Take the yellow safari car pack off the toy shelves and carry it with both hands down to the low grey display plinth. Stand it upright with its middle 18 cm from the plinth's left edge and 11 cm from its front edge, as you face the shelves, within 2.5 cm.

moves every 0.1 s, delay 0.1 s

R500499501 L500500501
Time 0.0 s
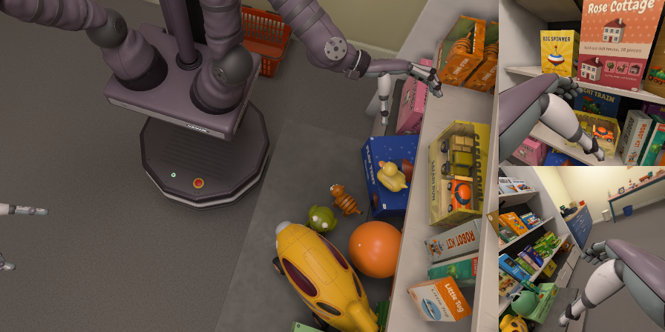C569 R374715290581547466463497407114t515476637i521609641m504609641r487610636l472611618e361645406 L598696364554560441416540464114t515524637i521391641m504391641r487390636l472389618e482631434

R500502501 L500502501
R500508501e500508500 L500508501e500508500
R500516501e500517500 L500517501e500517500
R500525501e500525500 L500526501e501525500
R500531501e499529498 L500532501e505527501
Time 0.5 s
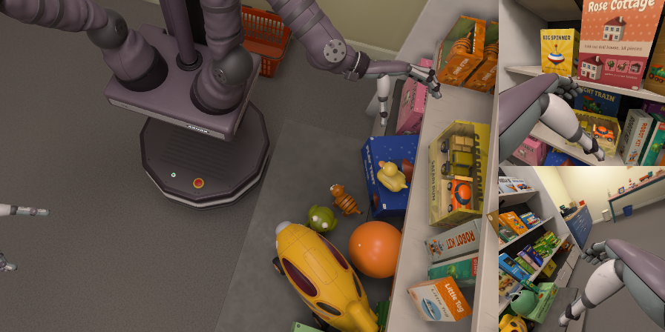C569 R374718290581547466463497407114t515476637i521609641m504609641r487610636l472611618e361647406 L598699364554560441416541464114t515524637i521391641m504391641r487390636l472389618e482633434

R500530501e499528498 L500530501e504527501
R500529501e499528499 L500529500e503526501
R500526501e500527500 L501525501e500526500
R500525501e500526500 L501525501e500527499
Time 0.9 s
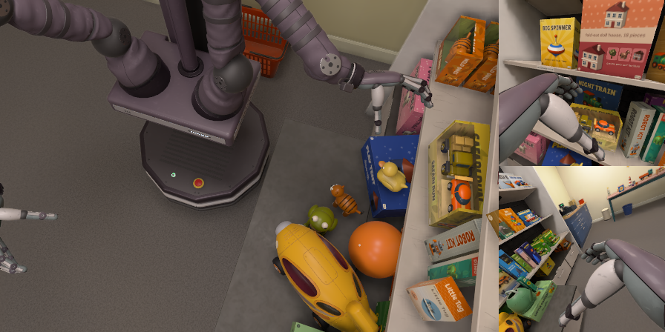C569 R374728290581547466463497407114t515476637i521609641m504609641r487610636l472611618e361657405 L597709364554560441416540464114t515524637i521391641m504391641r487390636l472389618e484642434

R501524500e500526500 L501525501e499526500
R501522500e500525501 L500523501e498526500
R500518501e502524503 L500519501e494526499
R500510501
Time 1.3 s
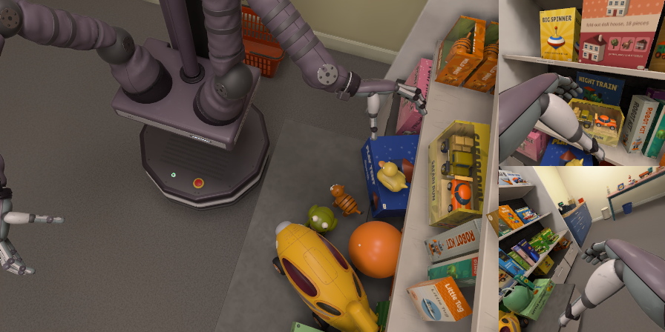C569 R374737290581547466463497407114t515476637i521609641m504609641r487610636l472611618e361666405 L598718364554560441416540464114t515524637i521391641m504391641r487390636l472389618e484651434

hold
hold
hold
hold
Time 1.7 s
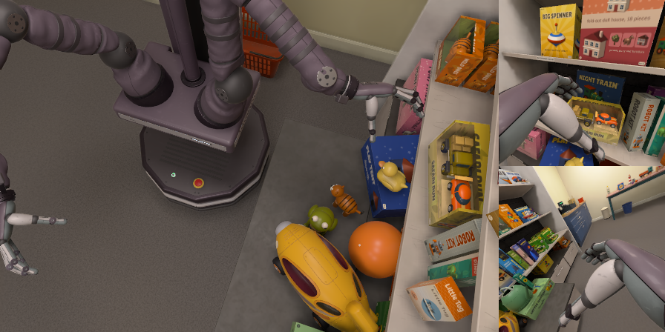C569 R374739290581547466463497407114t515476637i521609641m504609641r487610636l472611618e361669406 L598721364554560441416541464114t515524637i521391641m504391641r487390636l472389618e482656434

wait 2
R511499503500499500500 L507502503499501501500
R523497506500497500500 L515503505499503502500
R540495509499495500500 L527506507498505503500
R551493512499493500500 L535507509497506504500
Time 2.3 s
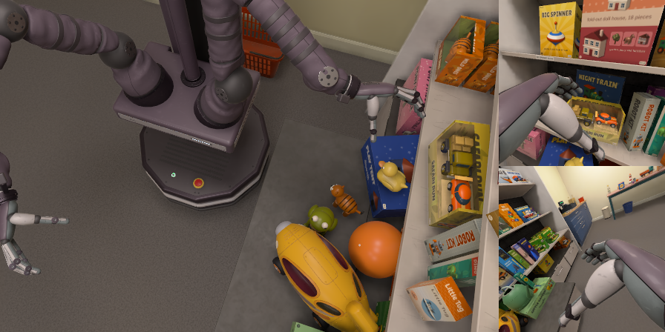C569 R377740291582547467464497407114t515476637i521609641m504609641r487610636l472611618e362669406 L599721365553560440415540464114t515524637i521391641m504391641r487390636l472389618e484655434

R560493514499492500500 L544510511496508505500
R564493515500492500500 L550511513495509506500
R567493515500492500500 L554512514495510506500
R567494515500492501500 L555512514495510506500
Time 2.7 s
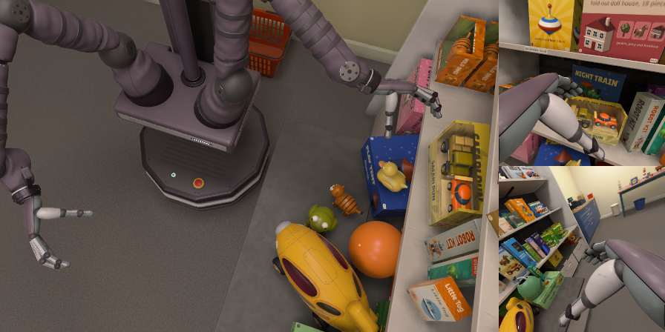C569 R396738296584547473472496404114t515476637i521609641m504609641r487610636l472611618e365666409 L612724367544560433410533471114t515524637i521391641m504391641r487390636l472389618e497657437

R567495515500491501500 L556513513495510506500
R567495515499491500500 L556513512495510507500
R566495515499491500500 L556514511495510507500
R566495515500491500500 L556514510495510507500
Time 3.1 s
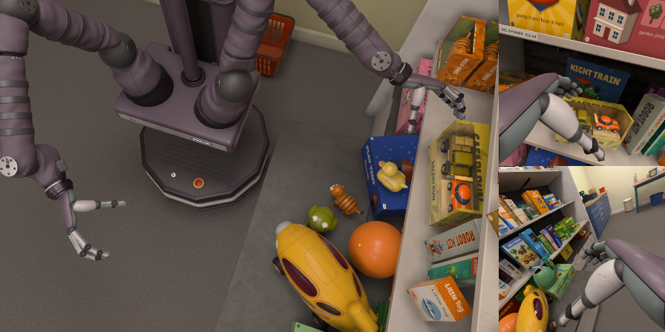C569 R419736301586548482482496402114t515476637i521609641m504609641r487610636l472611618e369663411 L630729371530559425405525481114t515524637i521391641m504391640r487390636l472389618e517664447

R566496515500492500500 L556514509495509506500
R567497515500492500500 L555514507495509506500
R566498515499492500500 L550513505495508505500
R566498514499491500500e519500488 L544512502496507504500
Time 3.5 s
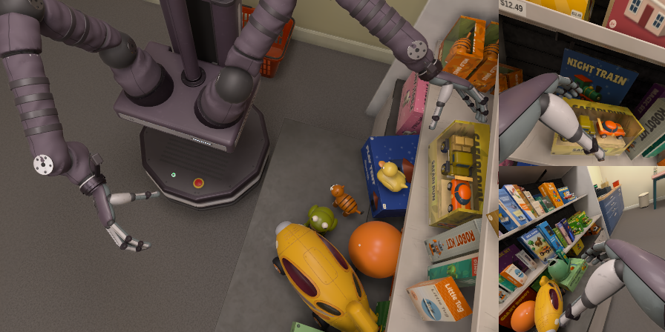C569 R442735307587548490491495400114t515476637i521609641m504609641r487610636l472611618e374662410 L649733374516556419402516492114t515524637i521391641m504391640r487390636l472389618e536678453

R566498514500491500500 L536511500497504503500
R566498514500491500500 L529509498499502502500
R566499515500492499500 L521506498
R566499515499492499500 L514503498500500500500
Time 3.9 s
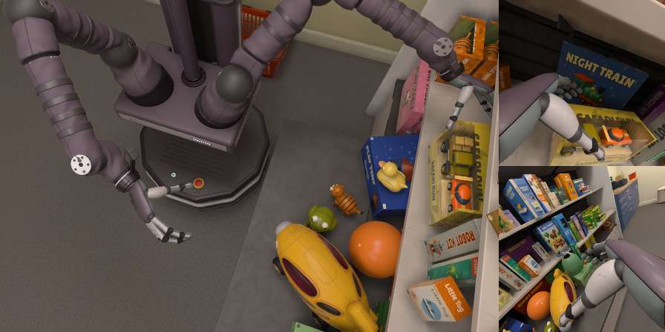C569 R465734312588548499502495400114t515476637i521609641m504609641r487610636l472611618e380663405 L662738374508553416401511498114t515524637i521391641m504391640r487390636l472389618e549690453

R566499515499492500500 L507501499
R567500514499492500500 L503500499
R567500515500491500500
R567501515500492500500
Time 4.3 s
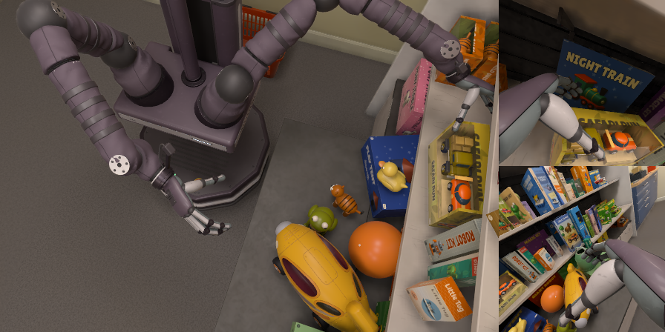C569 R487734318588548507511494401114t515476637i521609641m504609641r487610636l472611618e388664399 L666739373507554416401511498114t515524637i521391641m504391640r487390636l472389618e552692451

R567501515500492500500
R566502515500492500500e540510484
R566502514499492500500e543512486
R566502514499492500500e546513488
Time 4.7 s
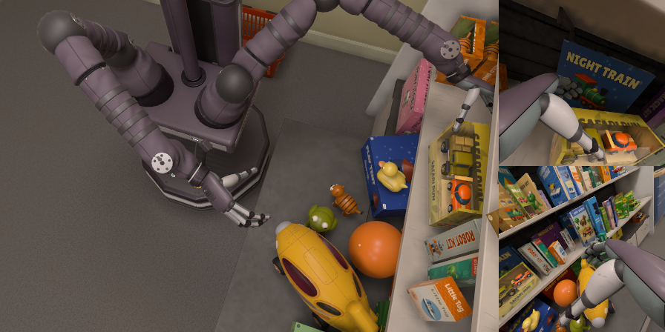C569 R510735323586548516521494402114t515476637i521609641m504609641r487610636l472611618e400667393 L666739373508554416401511498114t515524637i521391641m504391640r487390636l472389618e552692451

R567502514499492499500e548515490
R567503515500492499500e551516493
R566504515500492500500
R563504514499492500500
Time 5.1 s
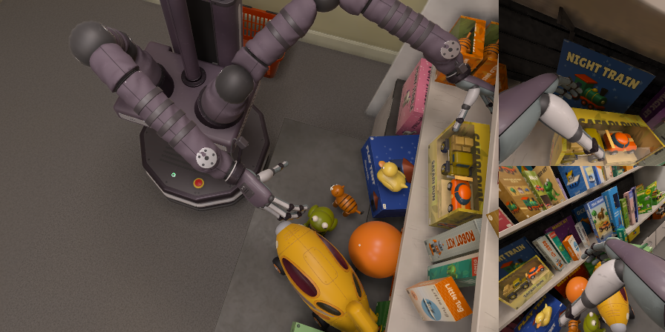C569 R533736329584548525531494405114t515476637i521609641m504609641r487610636l472611618e416672390 L666739373508554416401511498114t515524637i521391641m504391640r487390636l472389618e552692451

R556503513499493500500
R548503510499495500500
R538503509500496500500
R530502507500497500500
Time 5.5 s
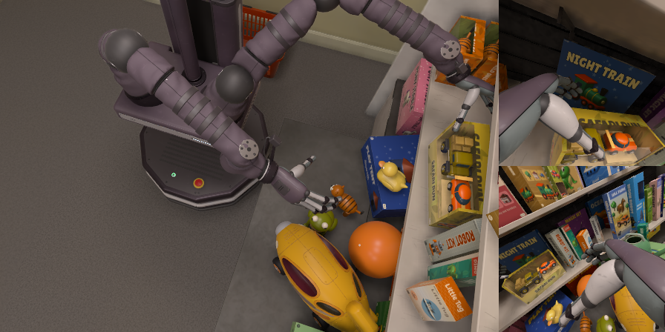C569 R553737334581548532540493409114t515476637i521609641m504609641r487610636l472611618e433678391 L666739373508554416401511498114t515524637i521391641m504391640r487390636l472389618e552692451

R518501504
hold
hold
hold
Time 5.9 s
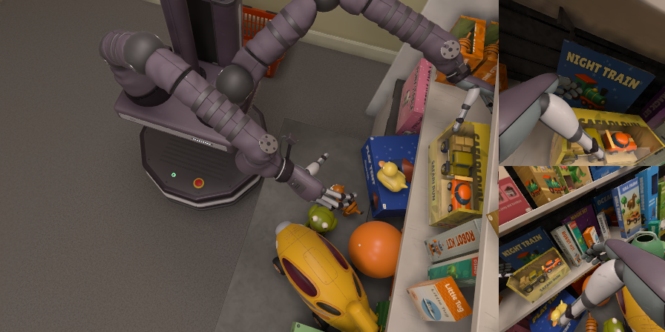C569 R561738336580549534543494410114t515476637i521609641m504609641r487610636l472611618e440681392 L666739373508554416401511498114t515524637i521391641m504391640r487390636l472389618e552692451

hold
hold
L499498500
R498499500 L498497500
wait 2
R498499500
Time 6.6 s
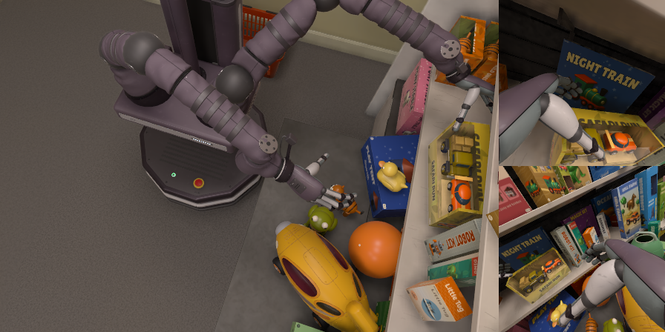C569 R561738336581548534542493410114t515476637i521609641m504609641r487610636l472611618e439681392 L666739373508553416401511498114t515524637i521391641m504391640r487390636l472389618e552692451

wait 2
L500500502498500500500
L500501504497501500500
L501503505495501501500
L501505504495501501500
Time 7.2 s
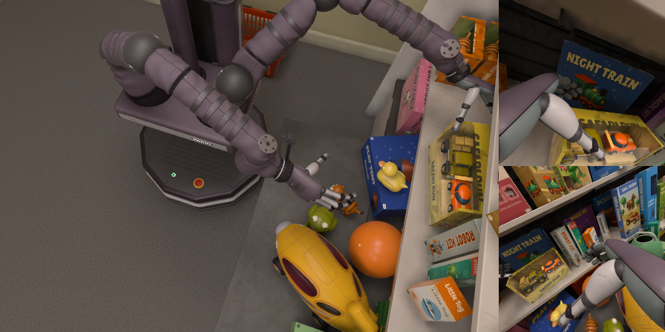C569 R561738336581548534542493410114t515476637i521609641m504609641r487610636l472611618e439681392 L666739374507552415401511498114t515524637i521391641m504391640r487390636l472389618e552693452

L500507502496501501500
L499509500497500500500
L498512497
L497516496499500500500
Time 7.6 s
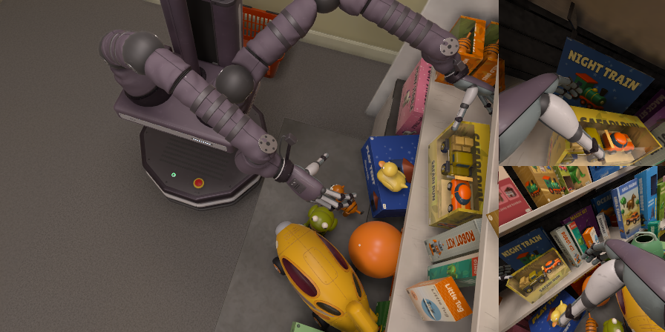C569 R561738336581548534542493410114t515476637i521609641m504609641r487610636l472611618e439681392 L666741375506548413400510499114t515524637i521391641m504391640r487390636l472389618e553697455

L497519495
L497520495
L498517496
L498512497
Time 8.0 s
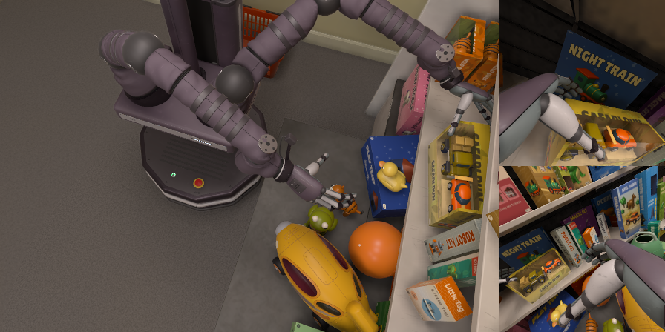C569 R561738336581548534542493410114t515476637i521609641m504609641r487610636l472611618e439681392 L666747373506547412400510499114t515524637i521391641m504391640r487390636l472389618e555701456

hold
hold
hold
L499499500
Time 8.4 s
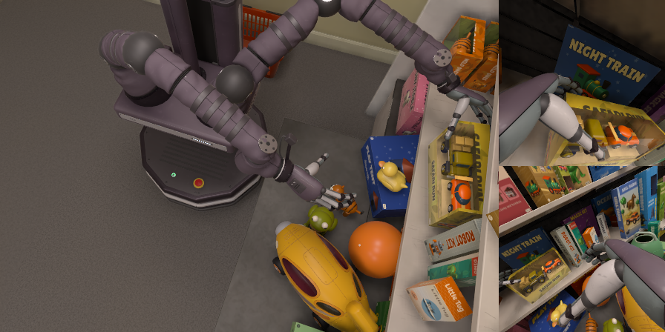C569 R561738336581548534542493410114t515476637i521609641m504609641r487610636l472611618e439681392 L666751372506547412400510499114t515524637i521391641m504391640r487390636l472389618e556703457

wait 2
R500500500 L499502499t500496502i500505500m500505500r500505500l500504502
R501501500 L499504499
R503502500 L498506498i500505500m500505500r500505500
R504503499 L499505499t500493501i500505500m500505500r500505500l500507501
R506504499 L499503499t500493501i500505500m500505500r500505500
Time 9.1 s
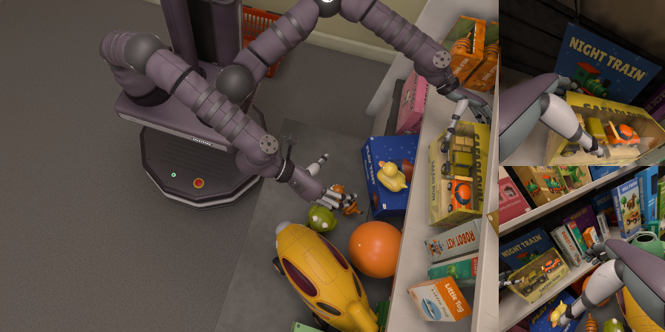C569 R562739336581548534542494410114t515476637i521609641m504609641r487610636l472611618e440682392 L665752372506547412400510499109t515520639i521396641m504396640r488396636l472393620e556704457

R507505499 Lt500494500i500505500m500505500r500505500l501500500
R509506499 Lt500497500i500505500m500505500r500505500l500498500
R510506498 L498500500t500495501i500503500m500501500r500501500l500502501
R511507498500501499500 L496500500500502500500t499485503i500508501m500504500r500502500l500502501
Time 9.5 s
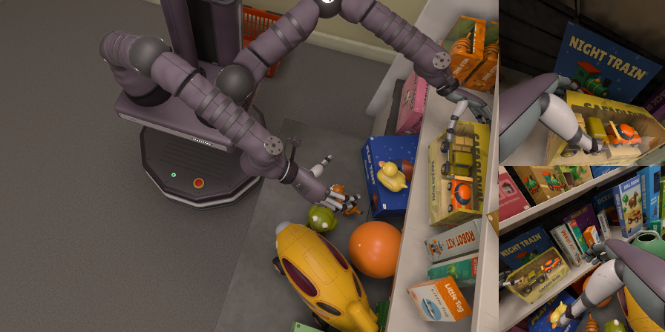C569 R565740335580549534542494410114t515476637i521609641m504609641r487610636l472611618e442684391 L666753372506547412401510499099t516514639i521400640m504400640r488400636l473395620e556704457

R512508498 L494500499500504500500t500475503i499513501m500507500r500504501
R514509498 L491500499500508500500t500473503i499515501m500508500l500502501
R515509497500501500500 L489500498500511501500t499475502i499516501m500509500r500505501l500502501
R515510497 L486500496500515501500
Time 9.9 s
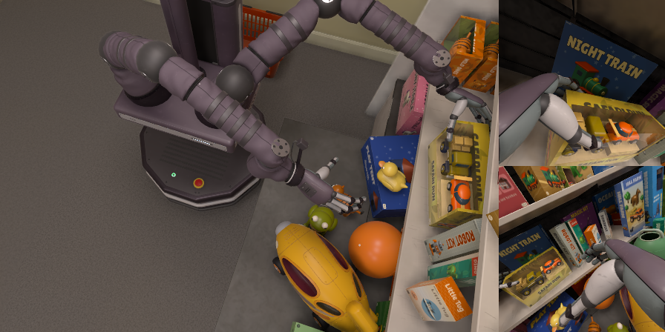C569 R569743334581548534542493409114t515476637i521609641m504609641r487610636l472611618e446687391 L664753372503547412401511503096t517510641i521400640m504399640r488399636l472395621e556706458

R515510497500501500500 L483500495500518502500i499518501m500510500
R514509497 L481500495500521502500t498477502
R513509497 L481501495500522502500
R513508498500501500500 L481502495500522502500
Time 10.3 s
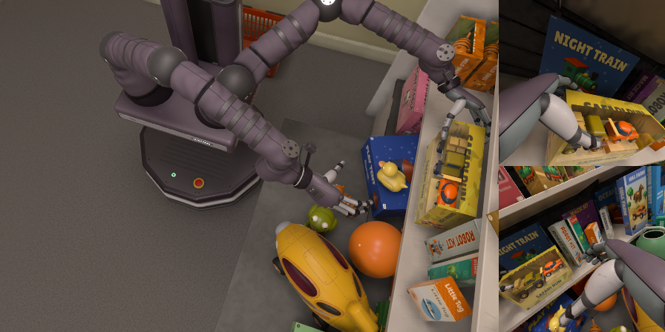C569 R575747333581548533541493409114t515476637i521609641m504609641r487610636l472611618e451692391 L660752371488548413403512520096t515510641i521399640m504399640r488398636l472394620e558711460

R511508498 L481502495501523503500
R510507498 L481503494501523504500
R509506498 L481503494501523504500
R509505499500501499500 L482505496502523504500t504479502m499512500r499506501l501505502
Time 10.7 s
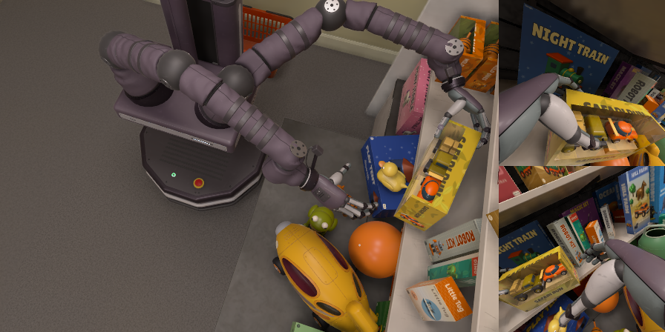C569 R579750332581549533540494409114t515476637i521609641m504609641r487610636l472611618e457698392 L654751369468547418411515544096t511509641i522399640m505397640r489396635l472392619e563720457

R508505499 L482506496503523505500t504477502i498516501m499510501r499504501l500504502
R506504498 L482508496504523506500
R505504498 L483509496504522506500
R504503499 L484509498505520507500r498505501
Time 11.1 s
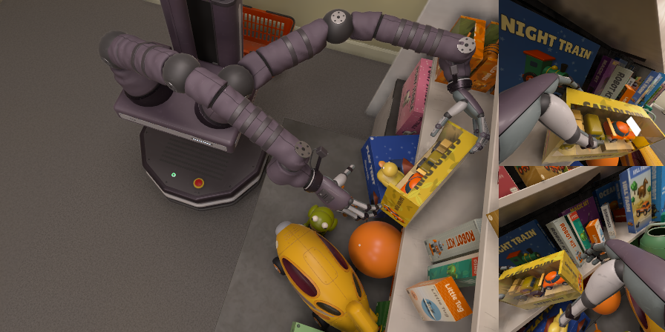C569 R582752332582548532540493408114t515476637i521609641m504609641r487610636l472611618e458700392 L650750368453548426422517560096t509507641i523397640m506395640r489393635l472389618e567724451

R504502499 L487509499505518507500
R503502500 L490509501506514507500
R502501500 L492509502506511506500
R501500500
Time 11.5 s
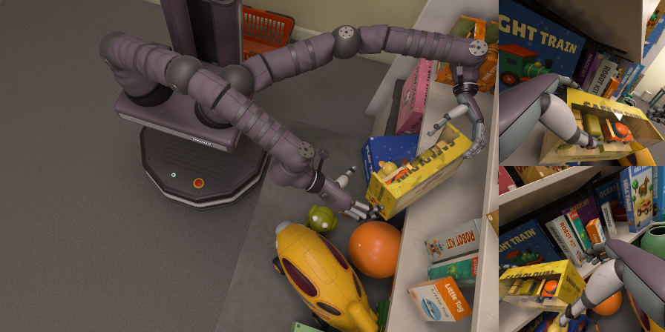C569 R583753332582548532540493408114t515476637i521609641m504609641r487610636l472611618e460703392 L646751367440548436434517574096t509507641i523397640m506395640r489392635l472389618e573728439

L495508504505503506500
hold
hold
hold
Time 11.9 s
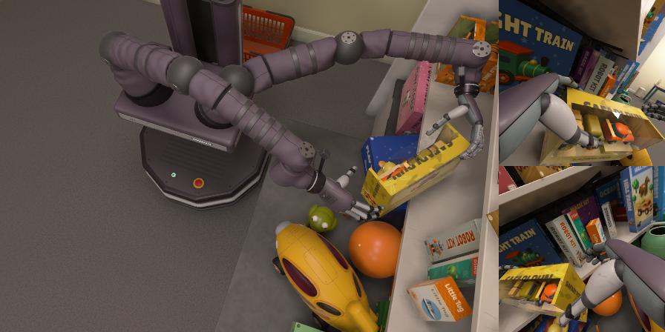C569 R584753332582548532540493408114t515476637i521609641m504609641r487610636l472611618e461703392 L646751367437548438437516576096t510507641i523397640m506395640r489393635l472389618e574729435

hold
R501505500498501498500
R504509500497501496500 Lt503478501i498518501r499505501l500505503
R508514501496501494500
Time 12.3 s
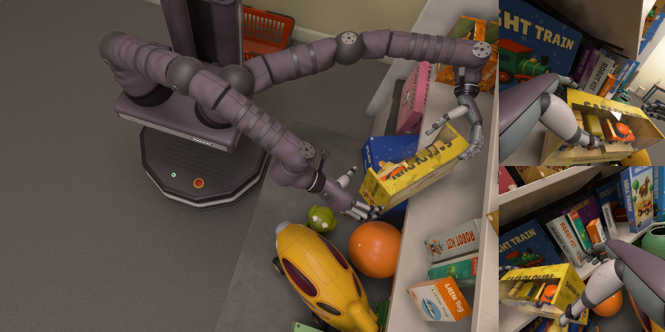C569 R584753332582547531539492408114t515476637i521609641m504609641r487610636l472611618e460704392 L645752367436547439437514577096t512508641i523397640m506396640r489394635l472390619e575729434

R511515503495501492500
R514513506495501491500 Lt501477501l500501500
R516511508495501491500e491536474
R520506511e504530491 Lt499477501l500504502
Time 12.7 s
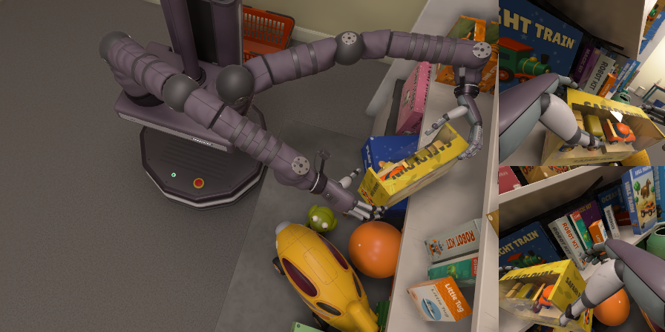C569 R590759333587541527537483409114t515476637i521609641m504609641r487610636l472611618e456714381 L645752367436547440437513577096t512507641i523397640m505396640r489394635l472390618e575729434

R523505514
R524504516
R521505514
R515503510 Lt497477501r500504501l501503502
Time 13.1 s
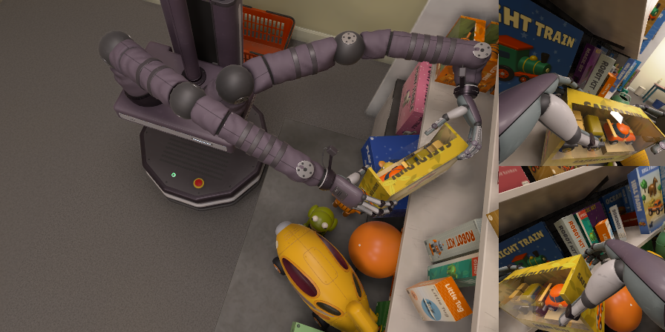C569 R597760337588539527536480409114t515475637i521609641m504609641r487610636l472611618e460719383 L645752367436547440437512577096t512508641i522397640m505396640r488394636l472391619e575729434

R509501507i500495500m500495500r500495500l500496502
R505500505 Lt496477501i499518501m500511500l501500500
R502500503i500495500m500495500r500495500 Lr500503500l501501501
Ri500495500m500495500r500495500l500493501
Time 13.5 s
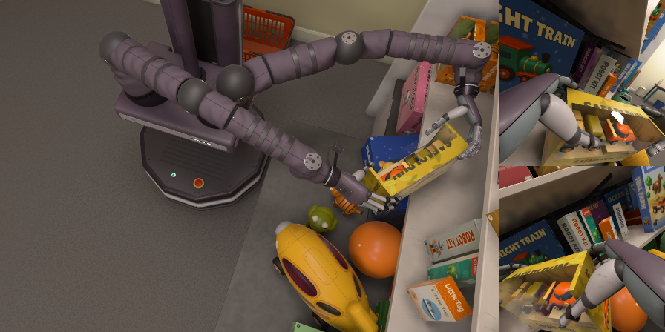C569 R600761339588539527536480409114t515474637i521604641m504605641r488605636l472607620e465721388 L645752367436547440436512576096t512508641i523397640m506396640r489394636l472390619e575729435

R501500502i500495500m500495500r500495500 Lt495477501l501500500
Ri500495500m500495500r500495500 Lr500504501l501504502
Ri500501500m500495500r500495500l500496500
R500501502m500495500r500495500l500496500 Lt494477501l501499500
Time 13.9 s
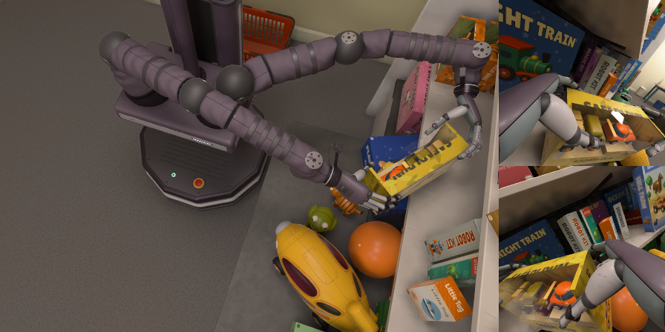C569 R600761339588539527536480409111t515474637i521600640m504599640r488599636l472600621e465721388 L645752368436547439436511576096t511508641i523397640m506396640r489394635l472390619e574729435

R500501502m500495500r500495500l500496500
Rt501509503i500494500m500499500r500499500l500499500
Rt501518506i500489501m500497500r500498500 Lr500503501l501501500
Rt500524507i500486501m500495500r500497500
Rt500519505m500493500r500496500
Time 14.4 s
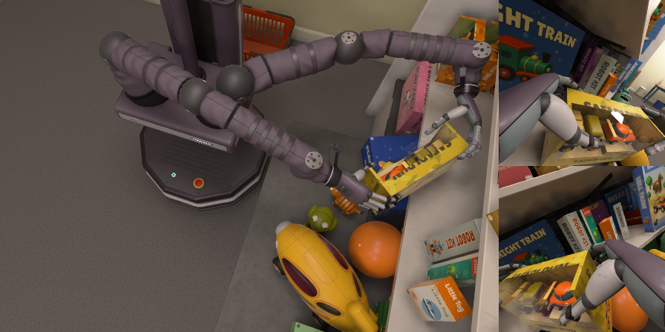C569 R600761339588539527536480409105t515478638i521598640m504597641r488597636l472596621e465722388 L645752367436547439436511576096t511508641i523398640m506396640r489394636l472390619e574729435

Lt493477500l501501501e502498492
Rt500516504m500492499r500495500
Ri499487501r500494500 Le503492485
Li499517501m500511500r500502500l501499499
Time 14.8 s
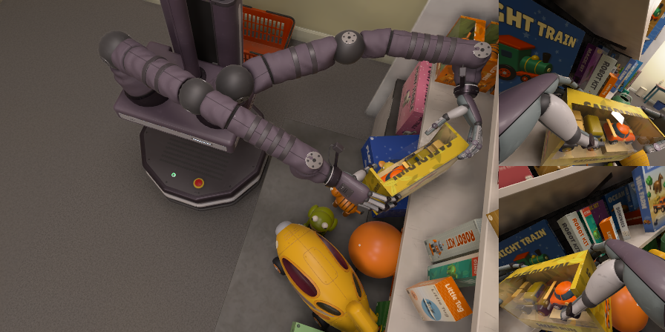C569 R600761339588539527536480409101t515483640i521599641m504598641r487598636l472596621e465722388 L645752367436547439436511576096t511508641i523398640m506396640r489394636l472390619e574728434

Lt492477500l501504502e504492482
Le503493482
hold
Rt499513504i500487501m500492500r501494500 Le503496482
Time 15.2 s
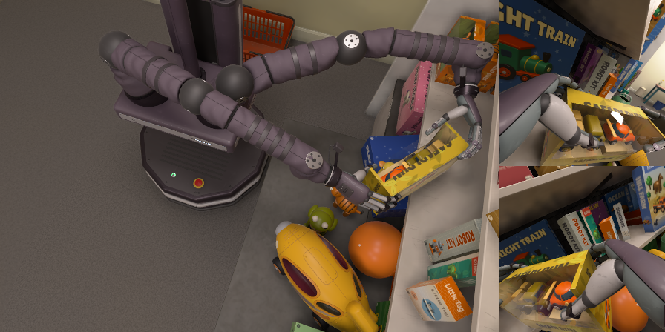C569 R600761339588539527536480409100t515482639i520598641m504597641r487597636l472596621e465722388 L645752367436547439436511576096t511507641i523398640m506396640r489394636l472390619e575724430

R498499502 L497500503r500503501l501498499
R496496502 L495496503500501500500
R491492503i500488501m500493500r500496500 L491491505500500500500
R485487506500501501500 L485486508
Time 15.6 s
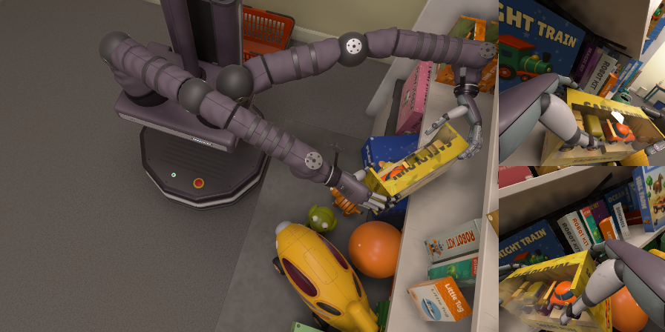C569 R600761339588539527536480409106t514477638i521599641m504598641r488597636l472596621e465721388 L645752368436547439436510576096t510507641i523398640m506396640r489394636l472389618e575721428

R479485508501501502500 L481484510501501501500
R478485510501500502500 L479486511
R480490515501499503500t503517505e478478489 L481491511501502501500t497478501i500517501r500503500l501501501
R481491513e488469504 L482493511500502501500
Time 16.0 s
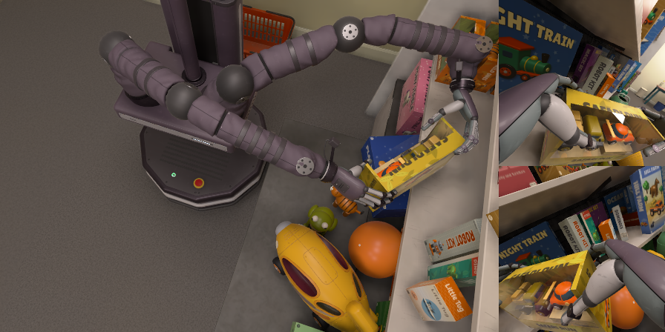C569 R596757341588540527536481409105t512478638i521599641m504598641r487598636l472596621e456716381 L641748370436546439435509575095t507507641i522398640m505396640r489393636l472388618e571714436

R481490511501500502500 L482493511500502501500
R473489516501501502500 L475493514501502502500
R462492524502500503500 L463495523502502503500
R452495531502500504500 L453498531502501503500t498477501r500503501l500501501
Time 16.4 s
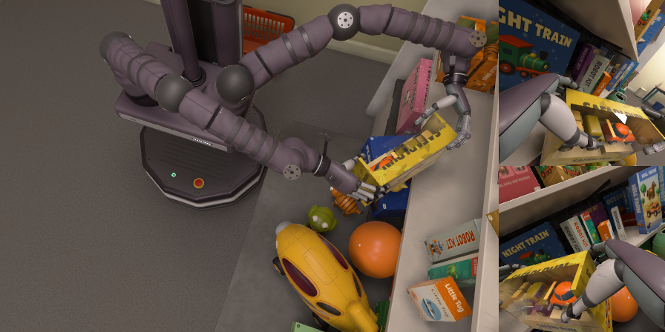C569 R589754346586542528537483409102t514481639i521598641m504597641r487598636l472596621e452700385 L634747375435546439434506575096t507508640i522398640m505396640r489394635l472389618e564706445

R447498533502498503500 L446502537501500502500
R448505531502496503500t502513504i500488501m500492499r500495500e473462511 L444507540500497501500
R452510528501493502500e472476500 L444511541500495501500t499476501l500499500
R456515524501490501500e473487492 L444514541500492500500l501505502
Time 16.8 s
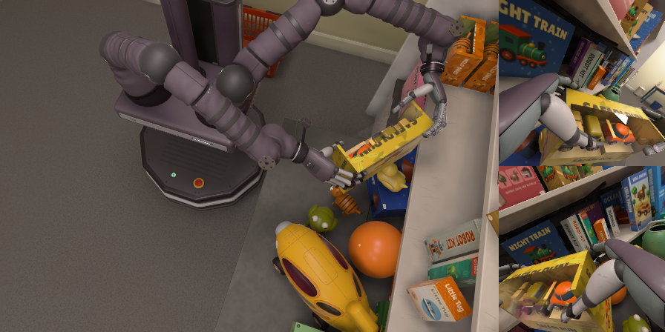C569 R574754356585544530539485409103t514480639i521598641m504597641r487597636l472596621e446687391 L619748385435544438432503574096t507508641i522398640m505396640r488394636l472389618e553697455

R459518521501488501500e476495487 L445517541500491500500l500501500e451474527
R463522519501487501500e480501484 L446521541500489499500l500501501e450478525
R467524517500486501500t503517505m500494499e482507481 L447524540500488500500e451483523
R471529515500485500500e486514478 L448528539500487500500e452489523
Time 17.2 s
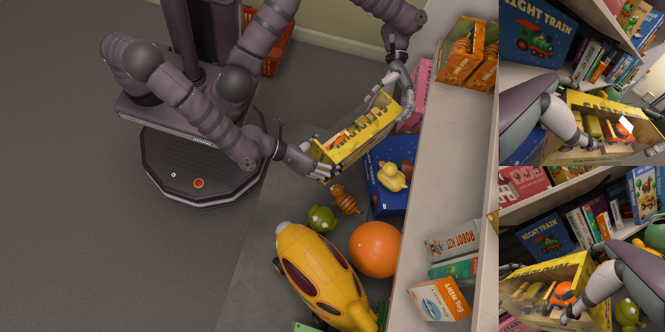C569 R560760364580544540550486415105t514477638i521598641m504597641r487597636l472596621e437684387 L601753398443544431424503565096t508508641i522398640m505397640r488394636l472390619e536687464

R474532513500484500500 L449532537500486500500r500502500l500499499e454495523
R477536511501484501500 L450536535500485499500e456500523
R480539510501483501500 L452539533500485500500t499476501l500505502e463501518
R484544508500483501500t501513504m500493500 L454543530500485500500l501507504e475500510
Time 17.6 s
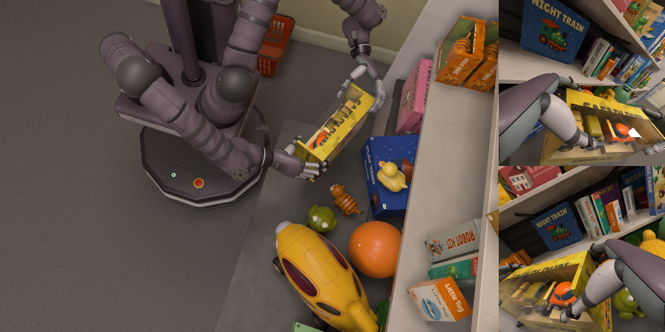C569 R550771369572544554565486425102t515480639i521598641m504597641r487597636l472596621e434689380 L584764411456544422413503550096t508508641i522398640m505396640r488394636l472389618e519684472

R487548507500483501500 L456546527500485500500e488501505
R490552506500484501500 L459550524500485499500e499506506
R493554505500485501500 L463553521500486499500r500503500l500501500e502516513
R496558504500486500500 L468557517500488499500e506527520
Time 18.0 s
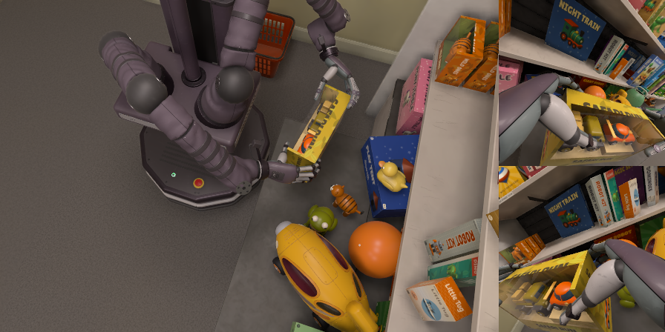C569 R545786372559544567579486440105t515477638i521598641m504597641r487597636l472596621e439701375 L570780420473544415405503532096t509508641i522398640m505397640r488394636l472391619e511684475

R498561503500488501500 L472560514500489500500e504539527
R499561502500490501500 L477559511500491500500e506544527
R499558502500493501500 L482557508500493500500e511546524
R499552501500495500500 L488551505e517543517
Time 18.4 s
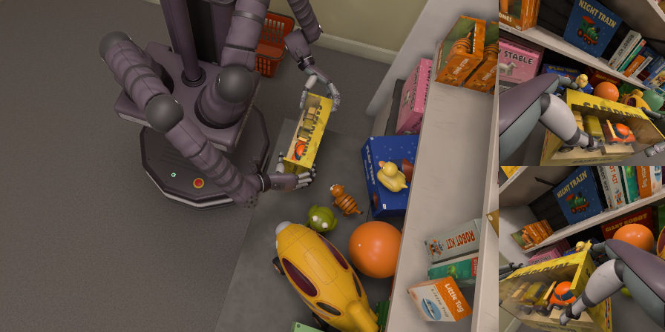C569 R544807374548544576587486453105t515477638i521598641m504597641r487597636l472596621e446719372 L561800425486544411401503517096t509508641i522398640m505397640r488394635l471391619e512695483

R499544500 L493544502500499500500e517539513
R499535500 L496534501e512532510
R499526500 L498525500e507526508
R499516500 L498515500500501499500e506516504
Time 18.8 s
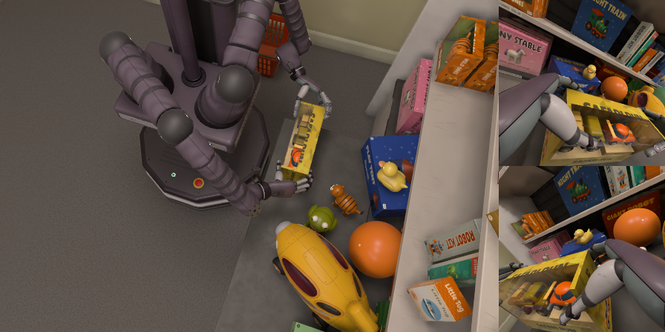C569 R543824374544544578589486457105t515477638i521598641m504597641r487597636l472596621e450737371 L558817426490544411401503512096t509508641i522398640m505397640r488395635l471391619e517711490

R500508500 Le505509501
Rt500515504 L499501500
hold
hold
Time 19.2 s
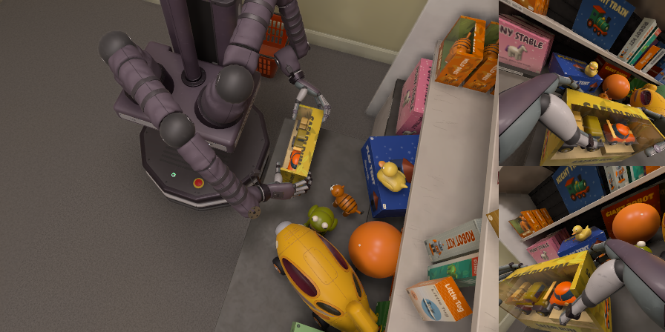C569 R543828374544544578589486457104t515478638i521598641m504597641r487597636l472596621e450739371 L558821426490545411401503512096t509508641i522398640m505397640r488395635l471391619e518713490

Ri499489500r501495501
L499499500
R499501499 L499501500
R499504499 L499503500
R499506500 L500505500i501516501m501510500l499500500
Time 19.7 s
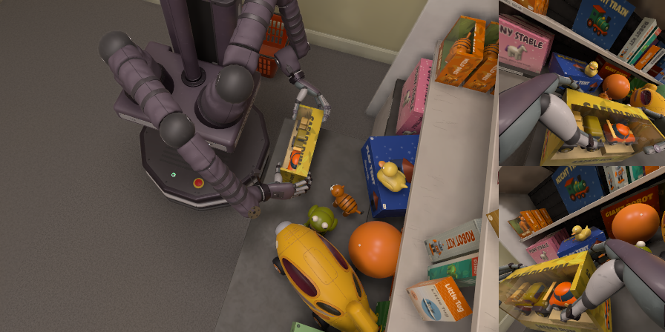C569 R543828374545544578589486457100t515481639i520597641m504596641r488596637l472596621e450739371 L558821426490545411401503512096t509508641i522398640m505397640r488395635l471391619e518714490

R500507500 L500506501
R500507500 L499506501
R499507500 L499506501
R499507499 L499506500
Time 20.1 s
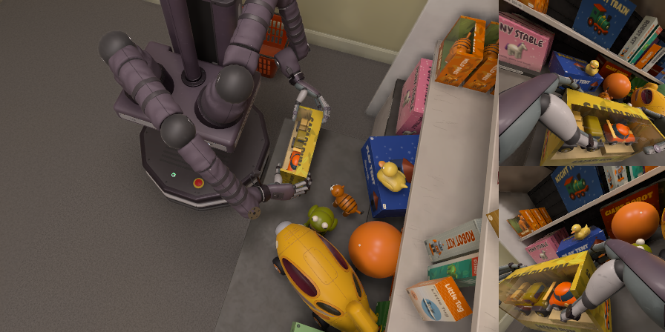C569 R544830374545544578589486457100t515481639i521597641m504596641r488596637l472596621e450741371 L558823426490545411401503512096t509508641i522398640m505397640r488395635l471391619e518716491

R499499499t497512503r500497500 L499498500500500500500
Lt496475501r500503500l499499500
R499498500
hold
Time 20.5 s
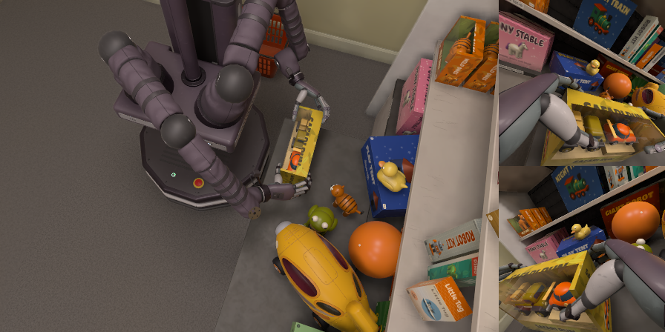C569 R544830374545544578589486457100t516481639i521597641m504596641r488596637l472596621e450741371 L558824426491545411401503512096t510508641i523398640m506397640r489395635l471391619e518716491

Lt497474501l499498499
L499498500500501499500l500503501
R499500499t499506502i500494501m500497500r500498500 L499499500t498486502i500509501m500506501r500502500l500502501
R499501499t500501500i500499500m500499500r500499500 L499500500t500499500i500501500m500501500r500501500l501500500
Rt500498500i500502500m500502500r500502500l500502500 L499501500t500502500i500498500m500498500r500498500l501501501
Rt500498500i500504500m500504500r500504500l500505500 Lt500503500i500496500m500496500r500496500l500496498
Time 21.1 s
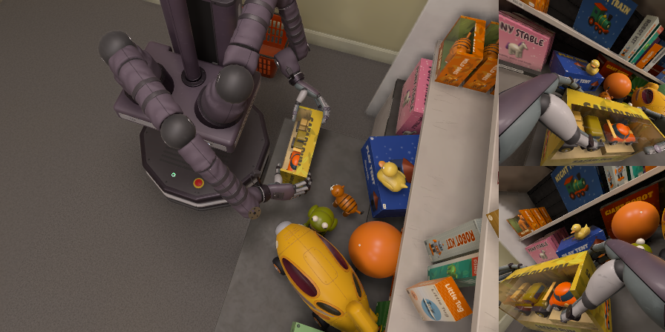C569 R544830374545544578589486457102t515480638i521597641m504596641r488596637l472596621e450741371 L558823426490545411401502512097t509510640i523398640m506397640r489395635l470390619e518716491

R498500498t500495498i500510500m500512500r500509499l500509500 L500499501t501508499i500493500m500494500r500495500
R498498496t500498499i500512499m500513499r500512499l500512497 L501497503t503511497i499494500m499495500l500497498
R497494492t499500500i500510499m500508499 L502493507500501500500t504509498m499498500r499499501l501500500
R496490488t499502501i500503500 L503490511t504506498i499500500m499500500l501501501
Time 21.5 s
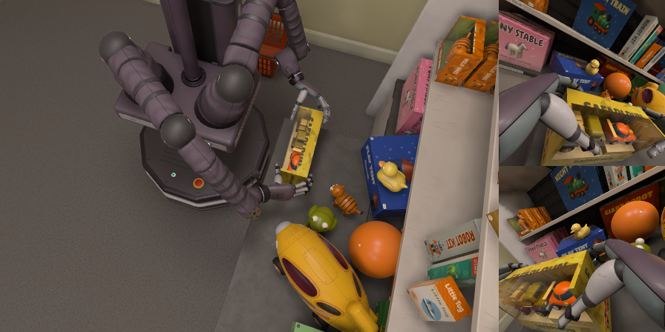C569 R543830374545544578589486457114t517473636i521608641m504608641r488606636l472607620e450741371 L558824427490545411401503513113t511518639i523391640m505391640r488390635l471387617e518716491

R494485484t500501501i500498501 L504486515
R493481481 L506481519i499501500
R492476477i500498500 L507476523t501501500
R491471474 L508470525
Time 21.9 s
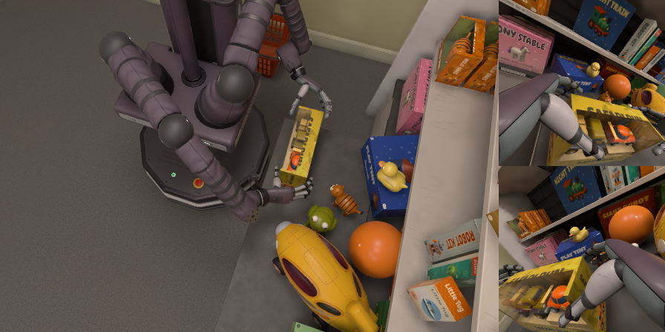C569 R542826369545544578589486457114t515475637i521610641m504610641r488610636l472611618e449739370 L559819431489545411401503513114t514524637i522391640m505390640r488390636l472389618e518712490

R491467474 L508466526e489475493
R492464476 L507464524
R493466480 L506467521
R494472485 L504473515
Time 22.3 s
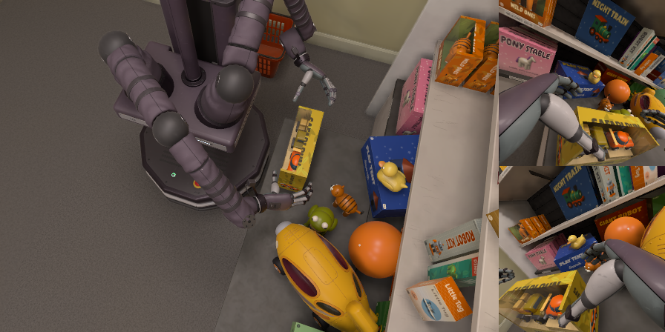C569 R539816361545544578589486457114t515475637i521609641m504610641r488610636l472611618e446733369 L562809440489545411401503513114t515525637i521391640m505390640r488390636l472388618e515703487

R496481491 L503481509
R498490495 L501489504
hold
hold
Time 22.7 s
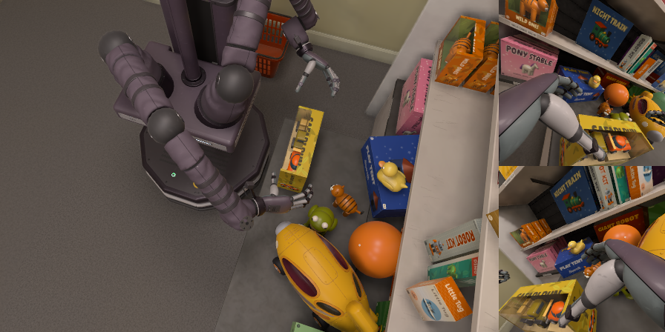C569 R538808357545544578589486457114t515475637i521609641m504610641r488610636l472611618e445728368 L564802444489545411401503513114t515524637i521391640m505390640r488390636l472388618e513697485

hold
hold
hold
hold
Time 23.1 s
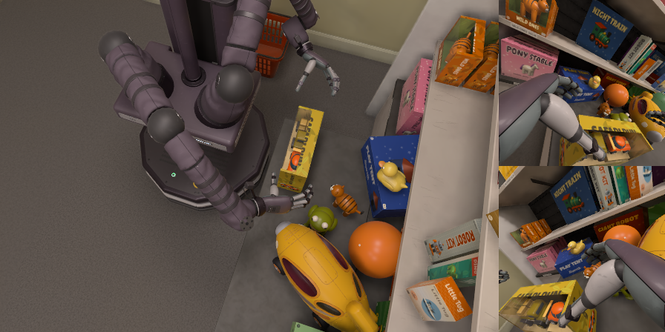C569 R538808356544544578589486457114t515475637i521609641m504610641r488610636l472611618e445728368 L564801444489545411401503513114t515524637i521391640m505390640r488390636l472388618e513697485

hold
hold
hold
hold
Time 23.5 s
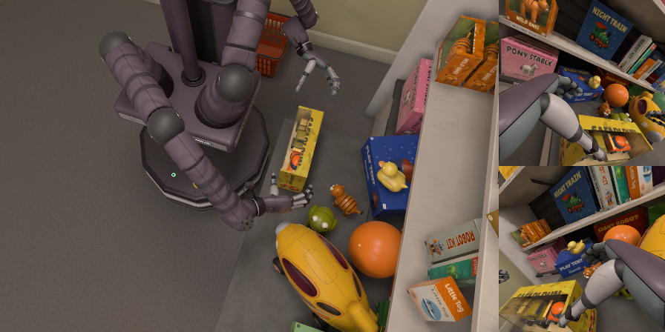C569 R538808356545544578589486457114t515475637i521609641m504610641r488610636l472611618e445728368 L564801444489545411401503513114t515524637i521391640m505390640r488390636l472388618e513697485

done
